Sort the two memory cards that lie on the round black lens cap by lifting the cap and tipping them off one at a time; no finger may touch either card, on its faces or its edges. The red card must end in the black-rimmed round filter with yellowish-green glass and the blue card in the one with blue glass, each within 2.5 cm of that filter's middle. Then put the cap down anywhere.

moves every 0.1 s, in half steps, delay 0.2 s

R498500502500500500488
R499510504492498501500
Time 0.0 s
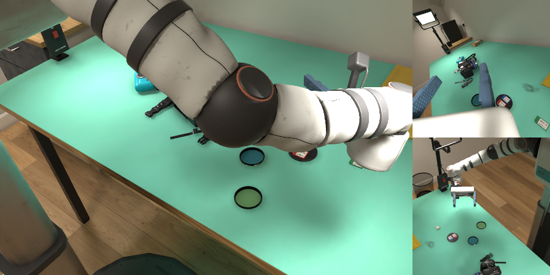C541 R538599402471507595596500529096e503556326

R503524506480496501500
R507538509471496502500
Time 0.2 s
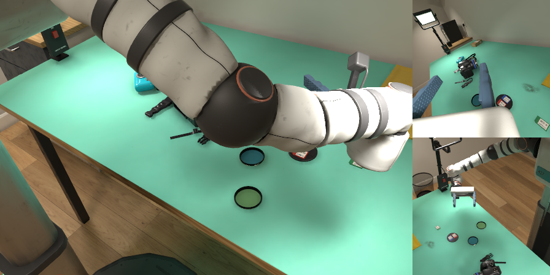C541 R538600402470508595595501530086e503556327

R509544511465496503500
R509546511461498503500
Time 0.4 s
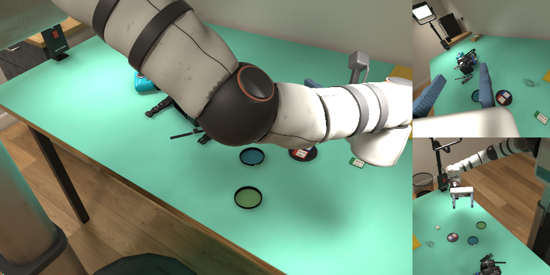C541 R538603403469516594595504531084e503557328

R509548509462500501500
R511546508462502499500
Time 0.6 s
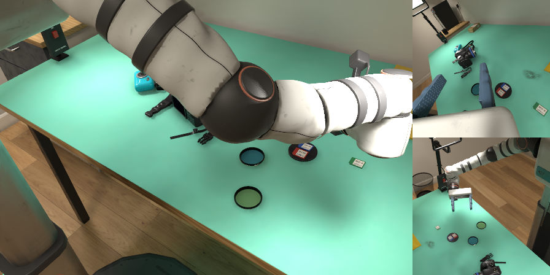C541 R540610404466531589594511532084e504558331

R511546510462504499500
R511546508460508497500
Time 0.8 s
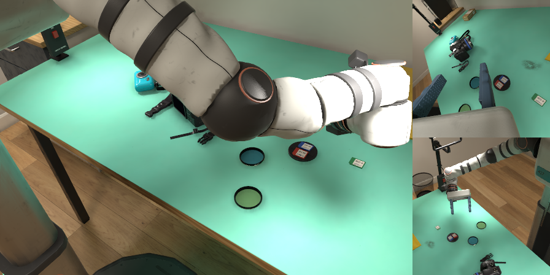C541 R541615405467544584594516529084e504560333

R511544508462510495500
R511544506464514495500
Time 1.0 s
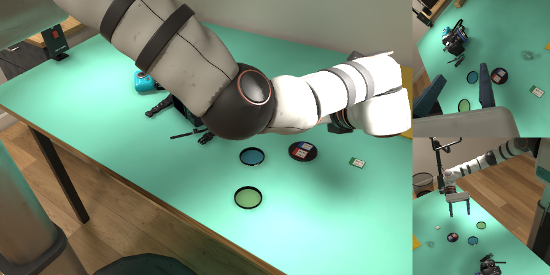C541 R542619405468552579595518526084e503561335

R513542506465518493500
R513540506467520493500
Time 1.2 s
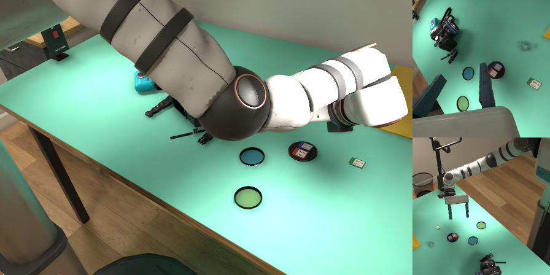C541 R544625406473566570596520517084e501564338

R513538506469522494500
R513536506471524492500
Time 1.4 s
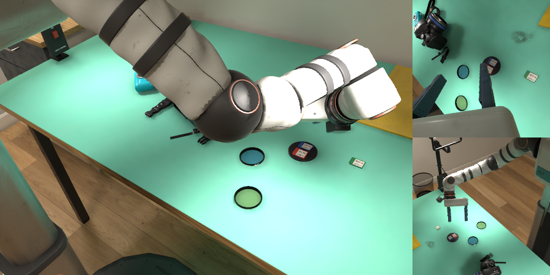C541 R545629407478573565597520510084e500566339

R513534506473528490500
R512532504475530491500
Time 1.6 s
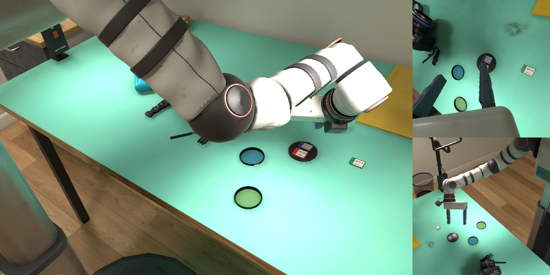C541 R547633407485581557598518500084e498568343

R510530503477530493500
R510530503479530493500
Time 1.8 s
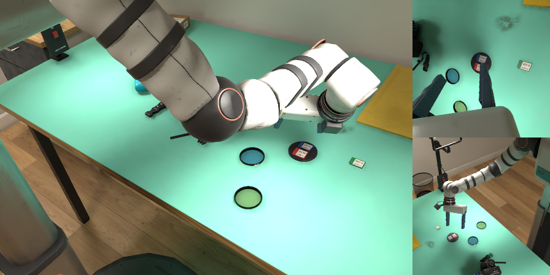C541 R549638408496587549598513484084e494572348

R510528501479530491500
R508524501481530491500
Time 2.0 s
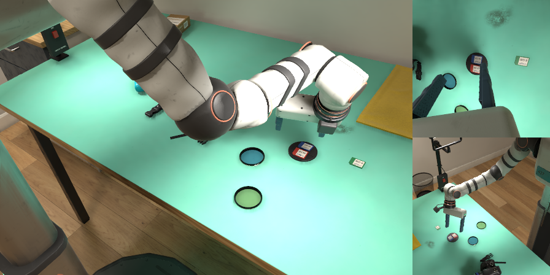C541 R550640408501590543596511475084e493573350

R506520501485526494500
R502512500489516494500
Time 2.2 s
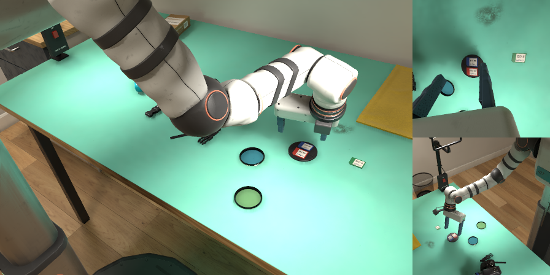C541 R552643408509593536593505463084e490575354

R498506498494506497500
hold
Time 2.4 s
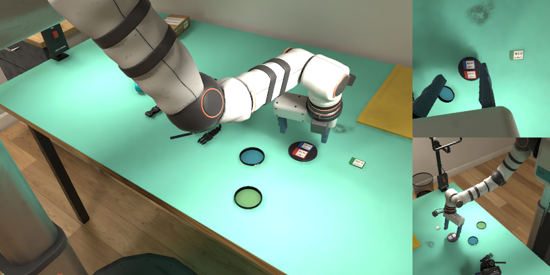C541 R553645409514594530589501455084e489576358

R498498500
hold
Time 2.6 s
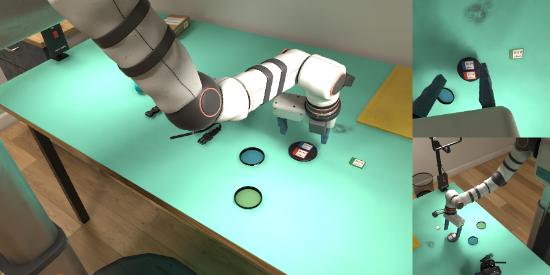C541 R553645409515595528589500454084e488577359

R498508500500502500500
R496522499500504500500
R496530499500504500500
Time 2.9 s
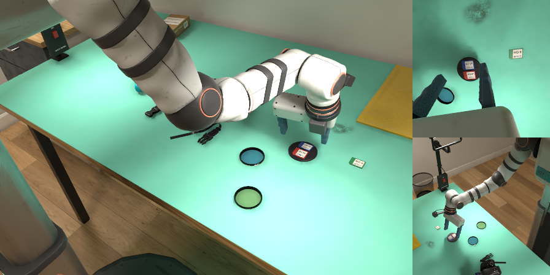C541 R553645409515595528589500454084e488577359

R498532500
R498528502
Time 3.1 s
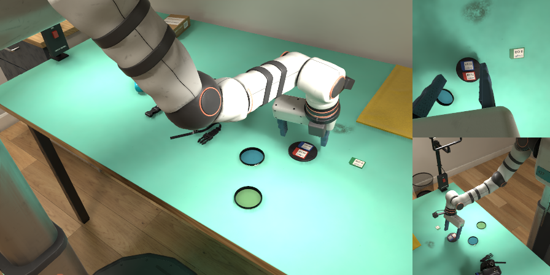C541 R552648408515595528588500452084e488577360

R496524503500500500496
R494518501
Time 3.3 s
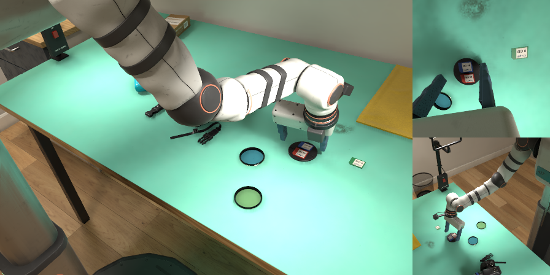C541 R552652408515595528587500452084e488576362

R494508501
R494502501
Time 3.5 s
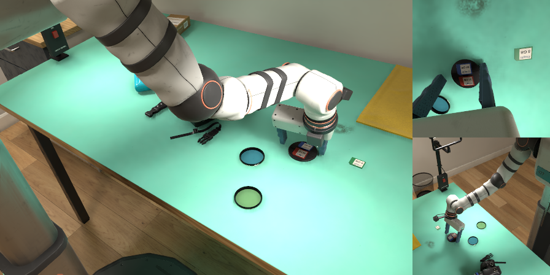C541 R552654409515595528587500452084e488576364

hold
hold
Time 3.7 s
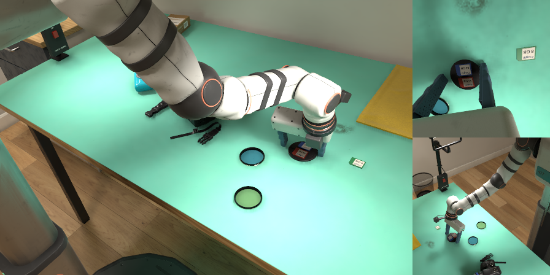C541 R552656409515595528587500452080e488576365

R498500502500500500492
hold
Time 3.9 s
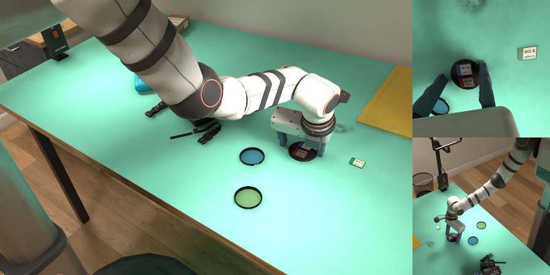C541 R552656409515595528587500452080e488576365

hold
R498498500
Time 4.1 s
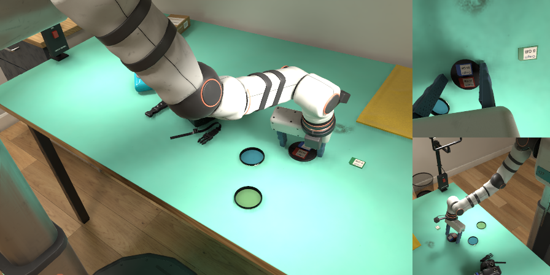C541 R552656409515595528587500452080e488576365

R498498500500500500488
hold
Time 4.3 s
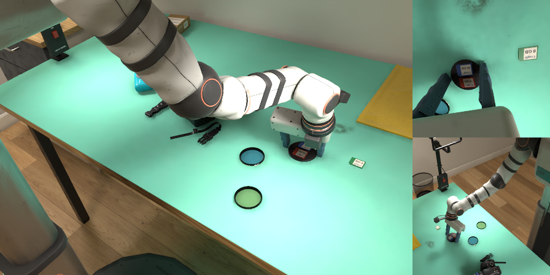C541 R552656409515595528587500452072e488576365

hold
hold
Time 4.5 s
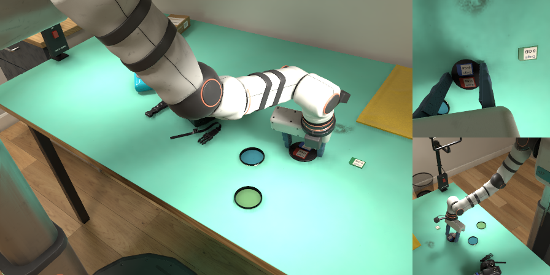C541 R552656409515595528587500452067e488576365

R498500500500500498493
hold
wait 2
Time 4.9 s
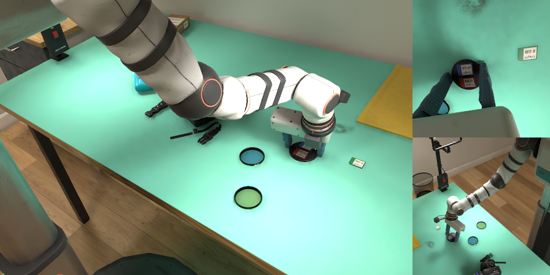C541 R552656409515595528587500452067e488576365

R494482497
R487464490
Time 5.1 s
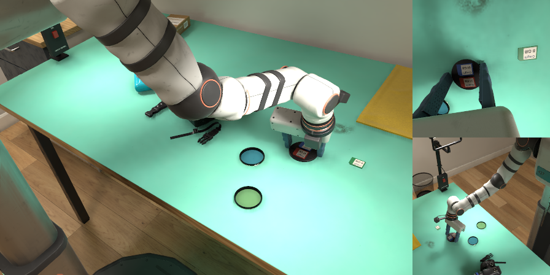C541 R551656409516595528587500452067e488576365

R465462475502494498500
R443472458504490497500
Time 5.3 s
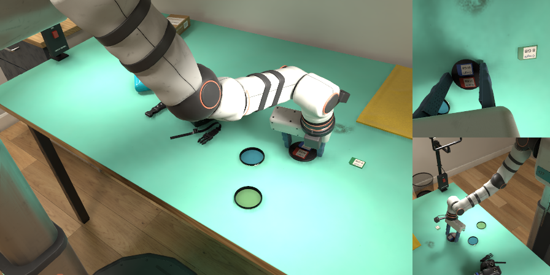C541 R551654409515595528587500452067e487577363

R428482448507488495500
R423492443509488493500
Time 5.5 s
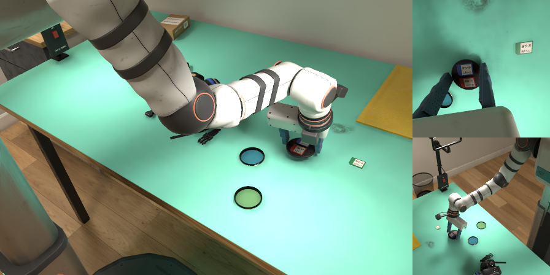C541 R548650406515595529588500453067e484578356

R424500447511488493500
R432502452511488493500
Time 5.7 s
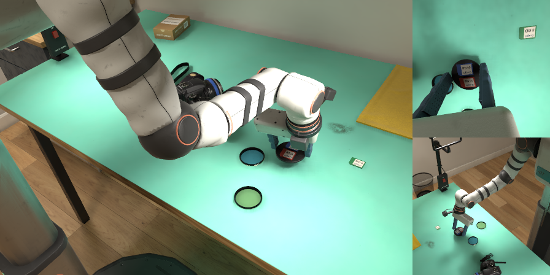C541 R538648399516593532591499458067e475579339

R443504460511490493500
R454506468513492494500
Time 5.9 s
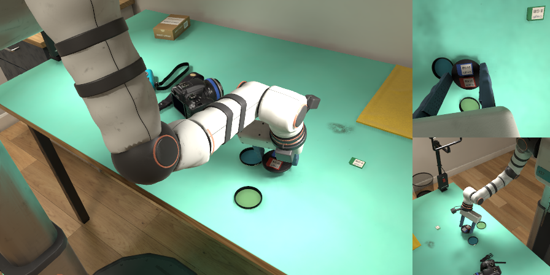C541 R530648393517591537592498462067e470576329

R467506477511494495500
R480506485508496497500
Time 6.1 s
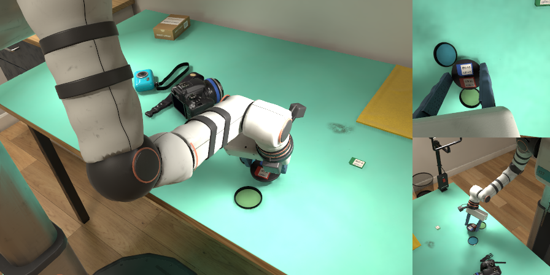C541 R524648389518589541594497465067e467573323

R491502495
R498500500502500498500
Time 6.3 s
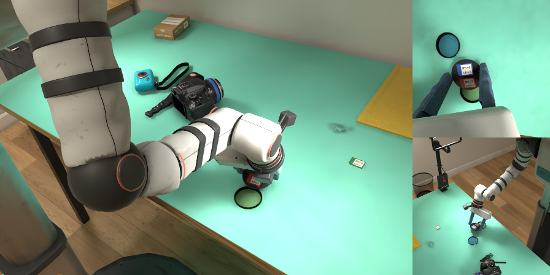C541 R522649387519588545594497466067e466573321

R500500502
hold
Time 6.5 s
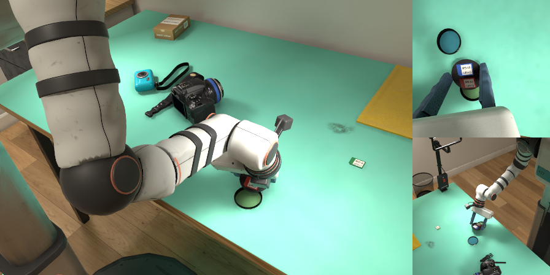C541 R521649386519586547594497467067e465572319

hold
hold
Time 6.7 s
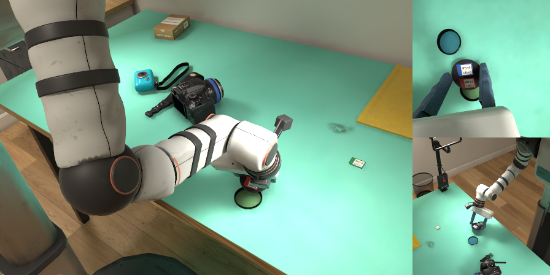C541 R521649386519586547594497467067e465572319

hold
R497500504
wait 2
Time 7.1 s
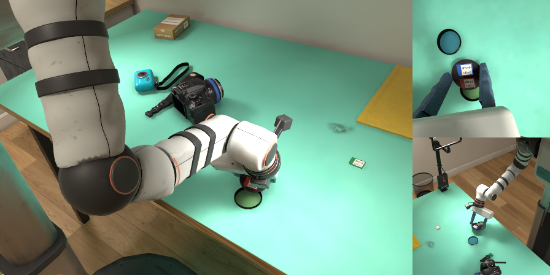C541 R521649386519586547594497467067e465572319

hold
R500496502513500494500
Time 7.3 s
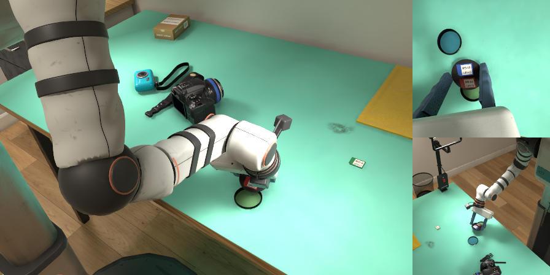C541 R521649386520586547594497467067e464572320

R498492500526500487500
R497490496528500484500
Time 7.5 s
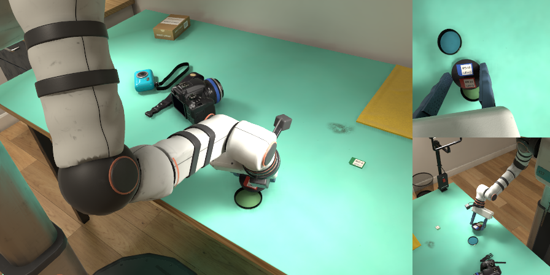C541 R521649386520586547594497467067e464572320

R497492496524500485500
R496494497520500489500
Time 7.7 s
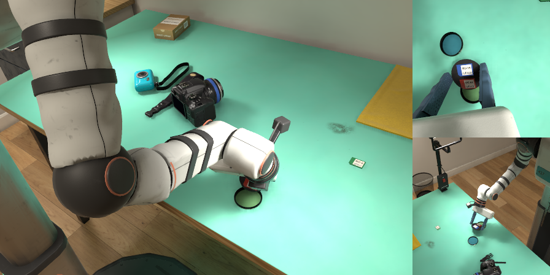C541 R521649386523580555594496466067e464570317

R498496498513500492500
R500496500506500497500
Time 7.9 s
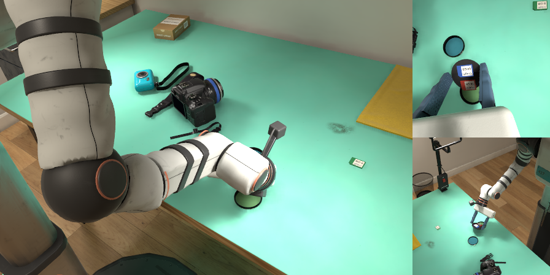C541 R520648385528573562594494466067e463568315

hold
hold
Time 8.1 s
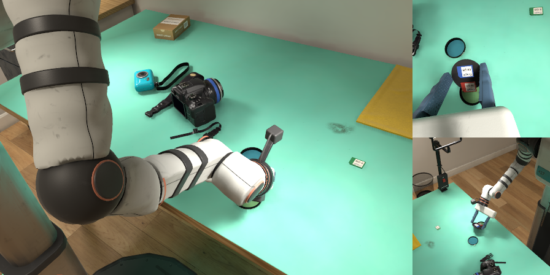C541 R520647385530568566593492465067e462568314

hold
R501502510494498503500
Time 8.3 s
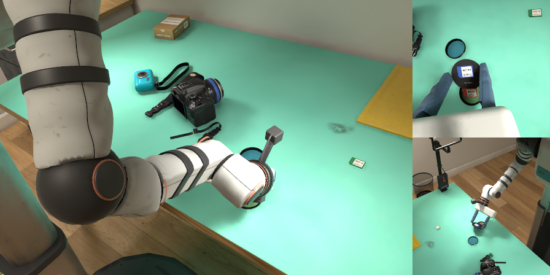C541 R520647385530568567593493465067e463567313

R506504517487498506500
R511504524481500509500
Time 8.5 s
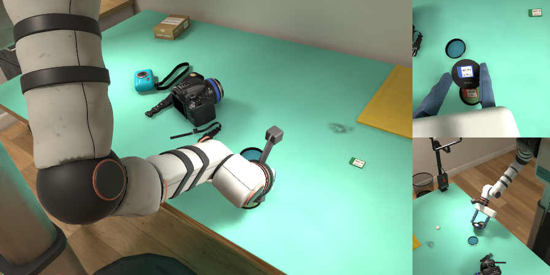C541 R520647385530568567593493465067e463567313

R512504528476502513500
R508502527474502515500
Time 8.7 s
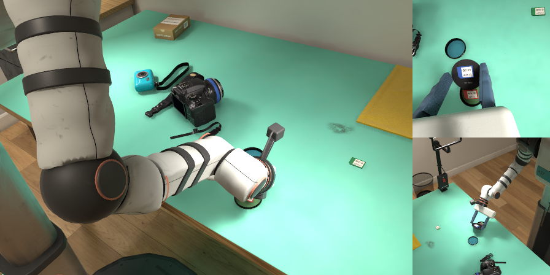C541 R521648387527573563594493467067e463570317

R503500525474500515500
R493500523472500514500
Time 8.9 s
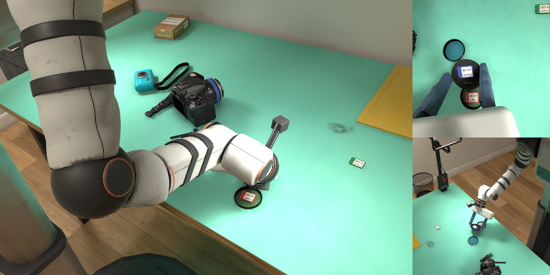C541 R522648389525578557594495467067e464571319

R487502524472500514500
R482504526472500514500
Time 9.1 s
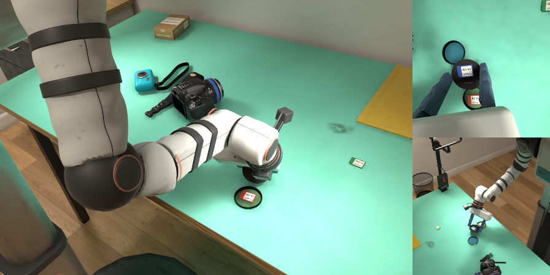C541 R523648392520585549594497467067e465574323

R481504524472500514500
R483506520474502515500
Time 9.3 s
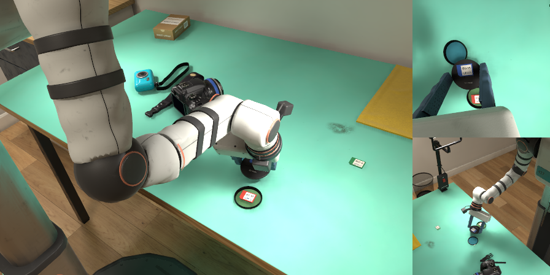C541 R521648394516590540595498467067e464577330

R485508518478502513500
R488506515483500510500
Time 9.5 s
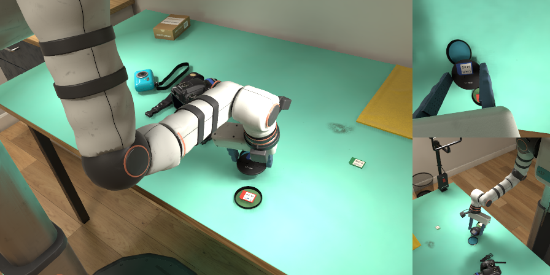C541 R519649397511595530595500468067e464580337

R489506509485500508500
R491506505487500506500
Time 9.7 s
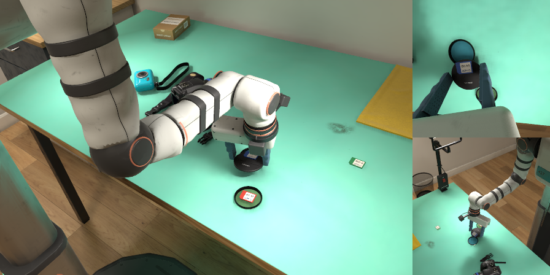C541 R518650399505598520594502467067e464582347

R495504505491500505500
hold
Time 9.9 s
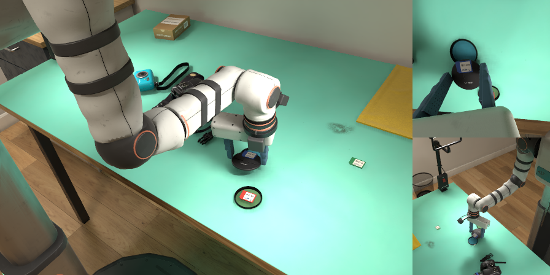C541 R517650400503599516594503467067e464583349

hold
hold
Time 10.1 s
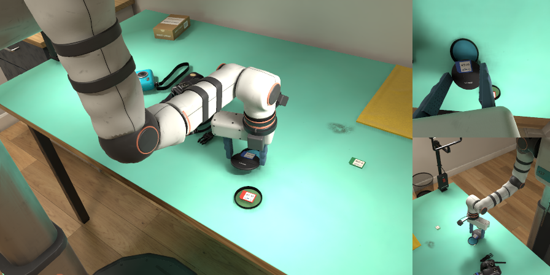C541 R516651400501599512594504467067e465583352

R500500500489500505500
R500500502479500509500
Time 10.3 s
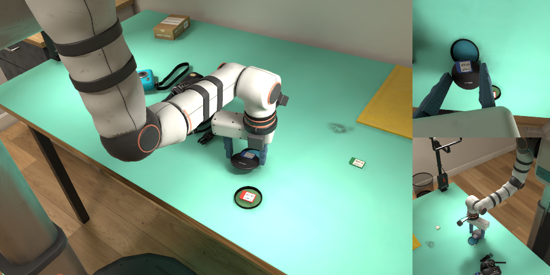C541 R516651400500599512594504467067e465583352

R499500504476500513500
R499498504476500513500
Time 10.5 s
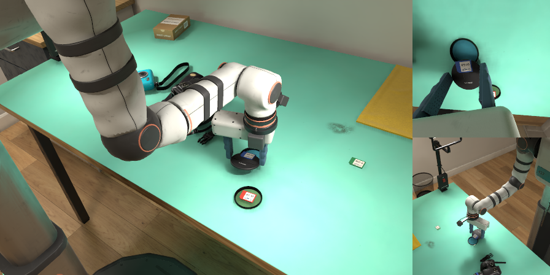C541 R516651400499600509594504467067e466583353

R500496502478500511500
R500496502483500510500
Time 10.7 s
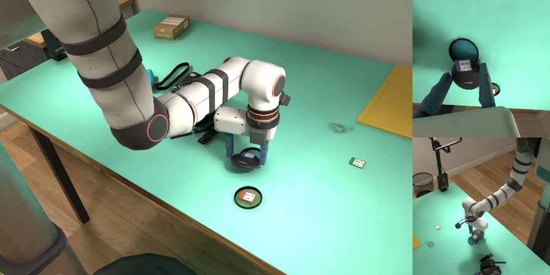C541 R517651400493600498594506466067e469582362

R500496502487500506500
R500498502489500505500
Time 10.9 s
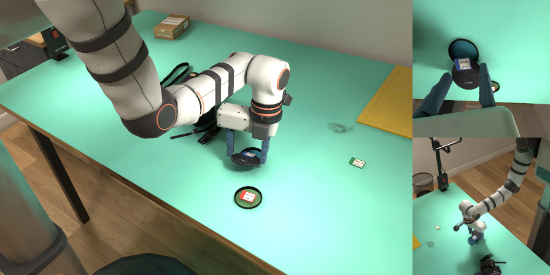C541 R517651400490599491594507466067e471582364

hold
hold
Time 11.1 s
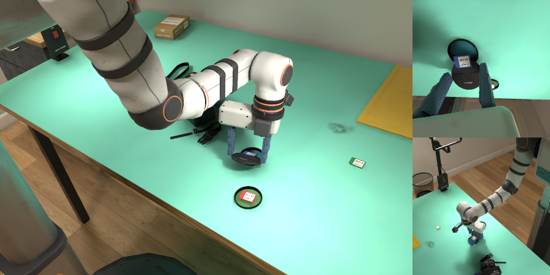C541 R517651401486598485594508466067e473581369

hold
hold
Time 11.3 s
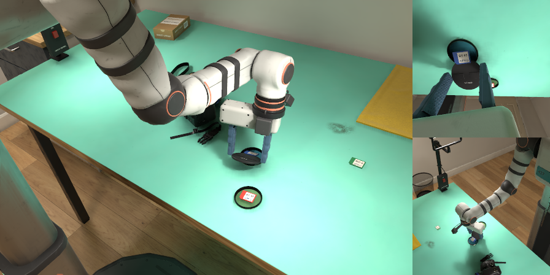C541 R517651401486598484594508465067e473581369

hold
hold
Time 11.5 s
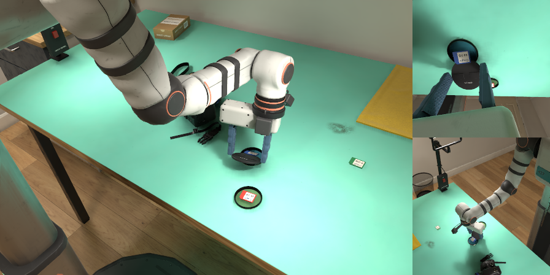C541 R517651401486598484594508465067e473581369

R498500500
hold
hold
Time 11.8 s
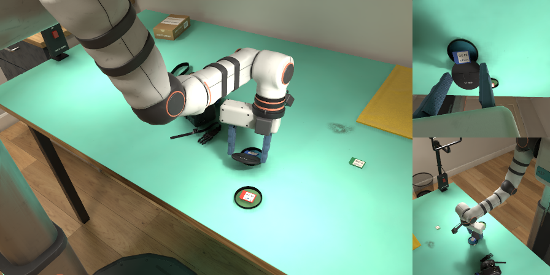C541 R517651401486598484594508465067e473581369

hold
R495498493
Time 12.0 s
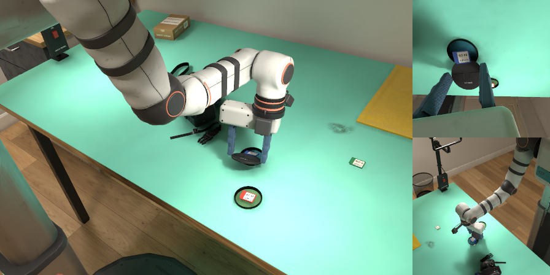C541 R517651401486598484594508465067e473581369

R490496487504500499500
R487496480511500493500
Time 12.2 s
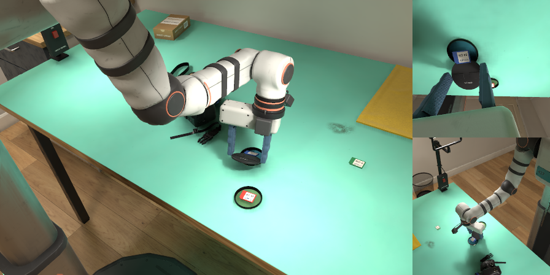C541 R517651400486598484594508465067e473581369

R483496474517500490500
R479494479524500487500
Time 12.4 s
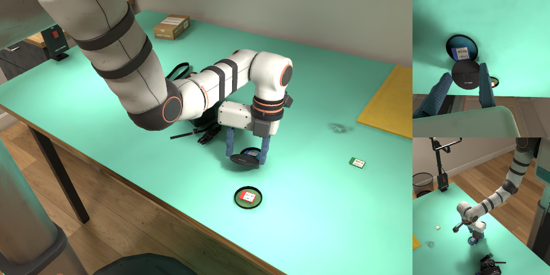C541 R516650399487598486594508466067e472581366

R475492491528500486500
R472494500530500484500
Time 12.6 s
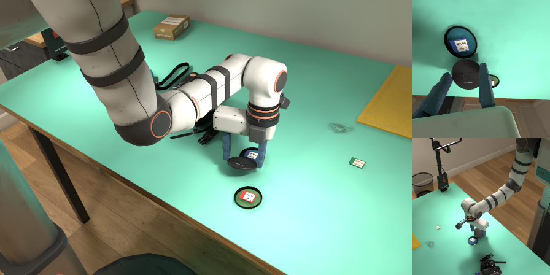C541 R514650396491599494594506466067e468583359

R469498506530500484500
R466508510530500484500
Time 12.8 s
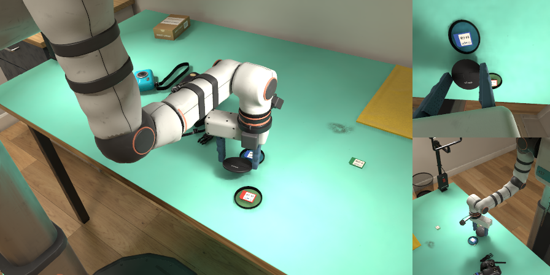C541 R510649395499600508594504467067e460583348

R466518510528500484500
R477528509520500489500
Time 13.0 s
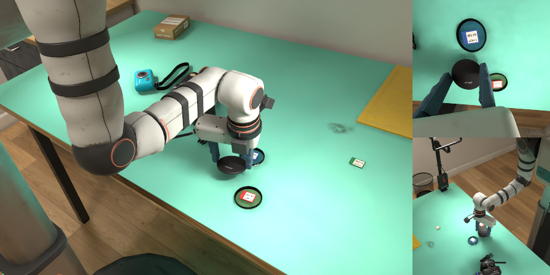C541 R507649396505598519594502467067e454582343

R485534506511500493500
R494526503506498499500
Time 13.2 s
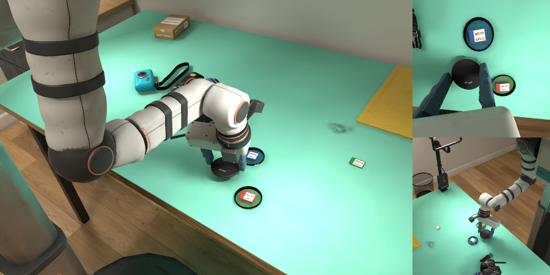C541 R504651397509596526594500467067e451581341

R498512502
R500502500500500500500
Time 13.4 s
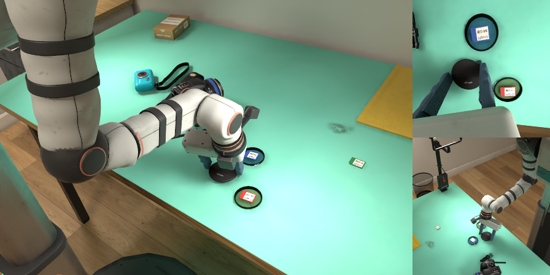C541 R503655397511595529594500467067e448581341

hold
R498500502
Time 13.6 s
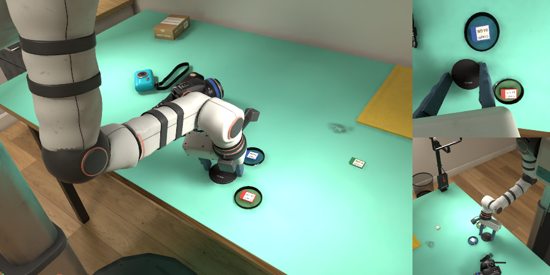C541 R503656397510595530595500467067e449580340

hold
R500500502500500500512
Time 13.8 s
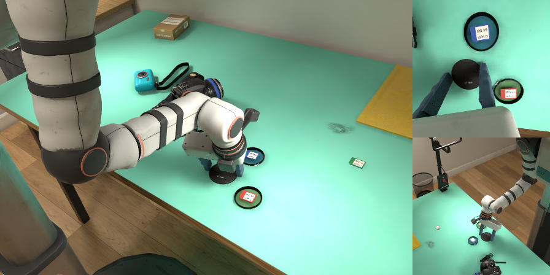C541 R503656397510595530594500467067e449580340

hold
hold
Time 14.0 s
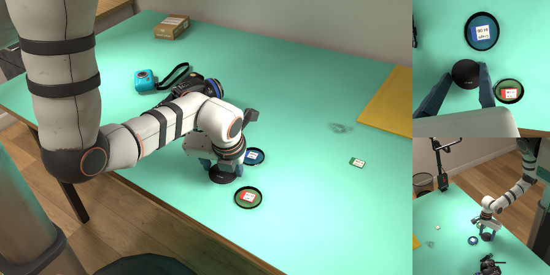C541 R503656397510595530594500467067e448580340

hold
hold
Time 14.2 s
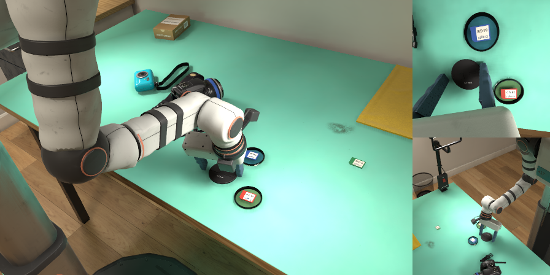C541 R503656397510595530594500467079e449580340

R502494500
R504484499
R501460494
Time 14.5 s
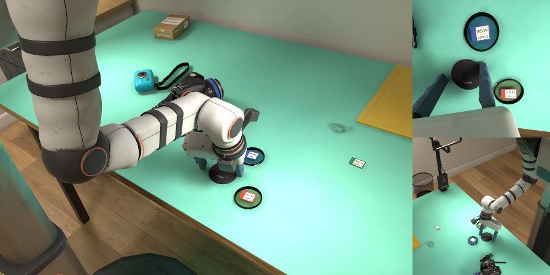C541 R503656397510595530594500467079e449580340

R497436490
R496416487
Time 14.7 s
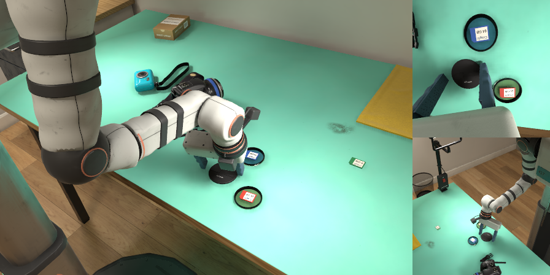C541 R504654397510595530594500467079e449580339

R494412487
R495446493
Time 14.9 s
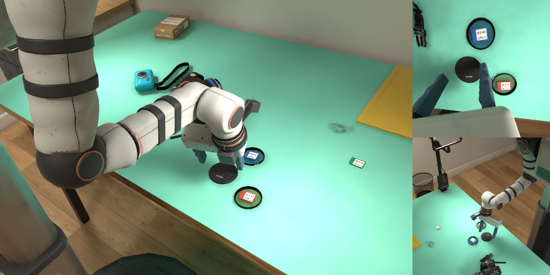C541 R504647396510595530594500467079e448579336

R500484500
R502498502
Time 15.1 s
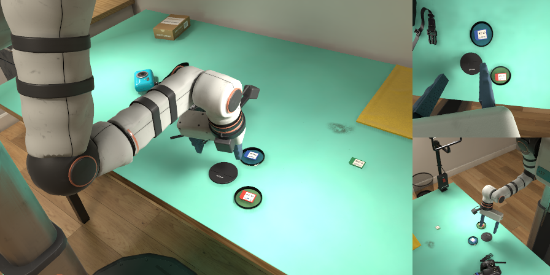C541 R503637394510595530595500467079e448578332

hold
hold
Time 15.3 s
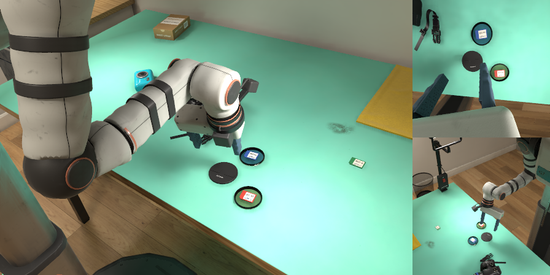C541 R503635393510595530594500467079e448577331

R498500502
hold
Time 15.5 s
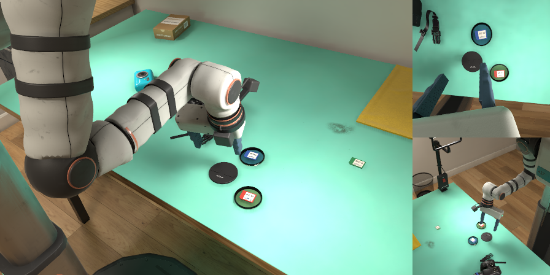C541 R503635393510595530594500467079e448577331

hold
hold
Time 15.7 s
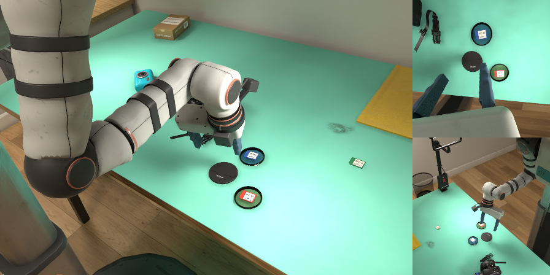C541 R503635393510595530594500467079e448577331

hold
hold
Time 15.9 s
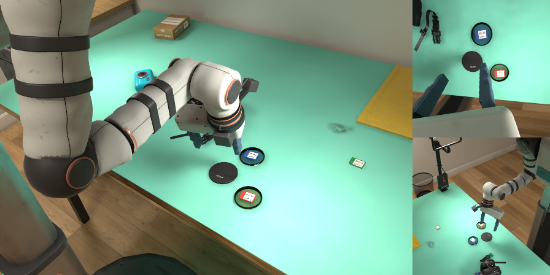C541 R503635393510595530594500467079e448577332

hold
hold
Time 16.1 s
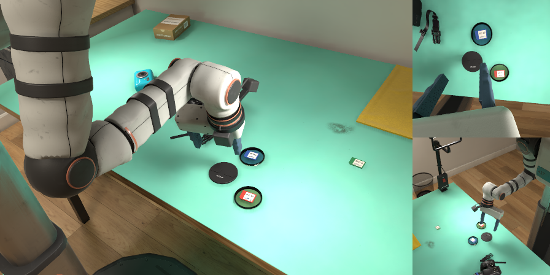C541 R503635394510595530594500467079e448577332

hold
hold
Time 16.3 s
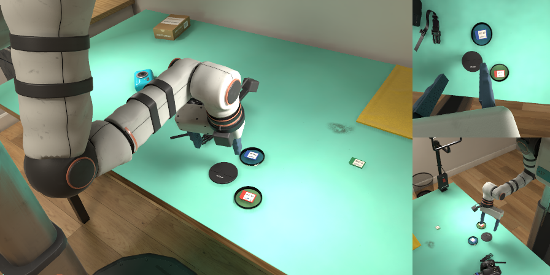C541 R503635394510595530594500467079e448577332

hold
hold
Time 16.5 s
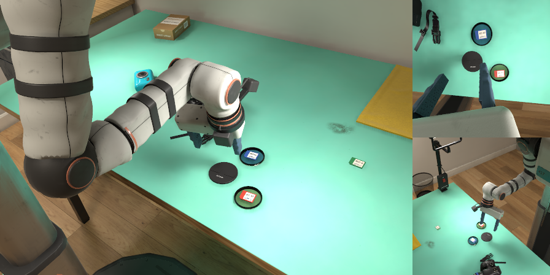C541 R503635394510595530594500467079e448577332

done
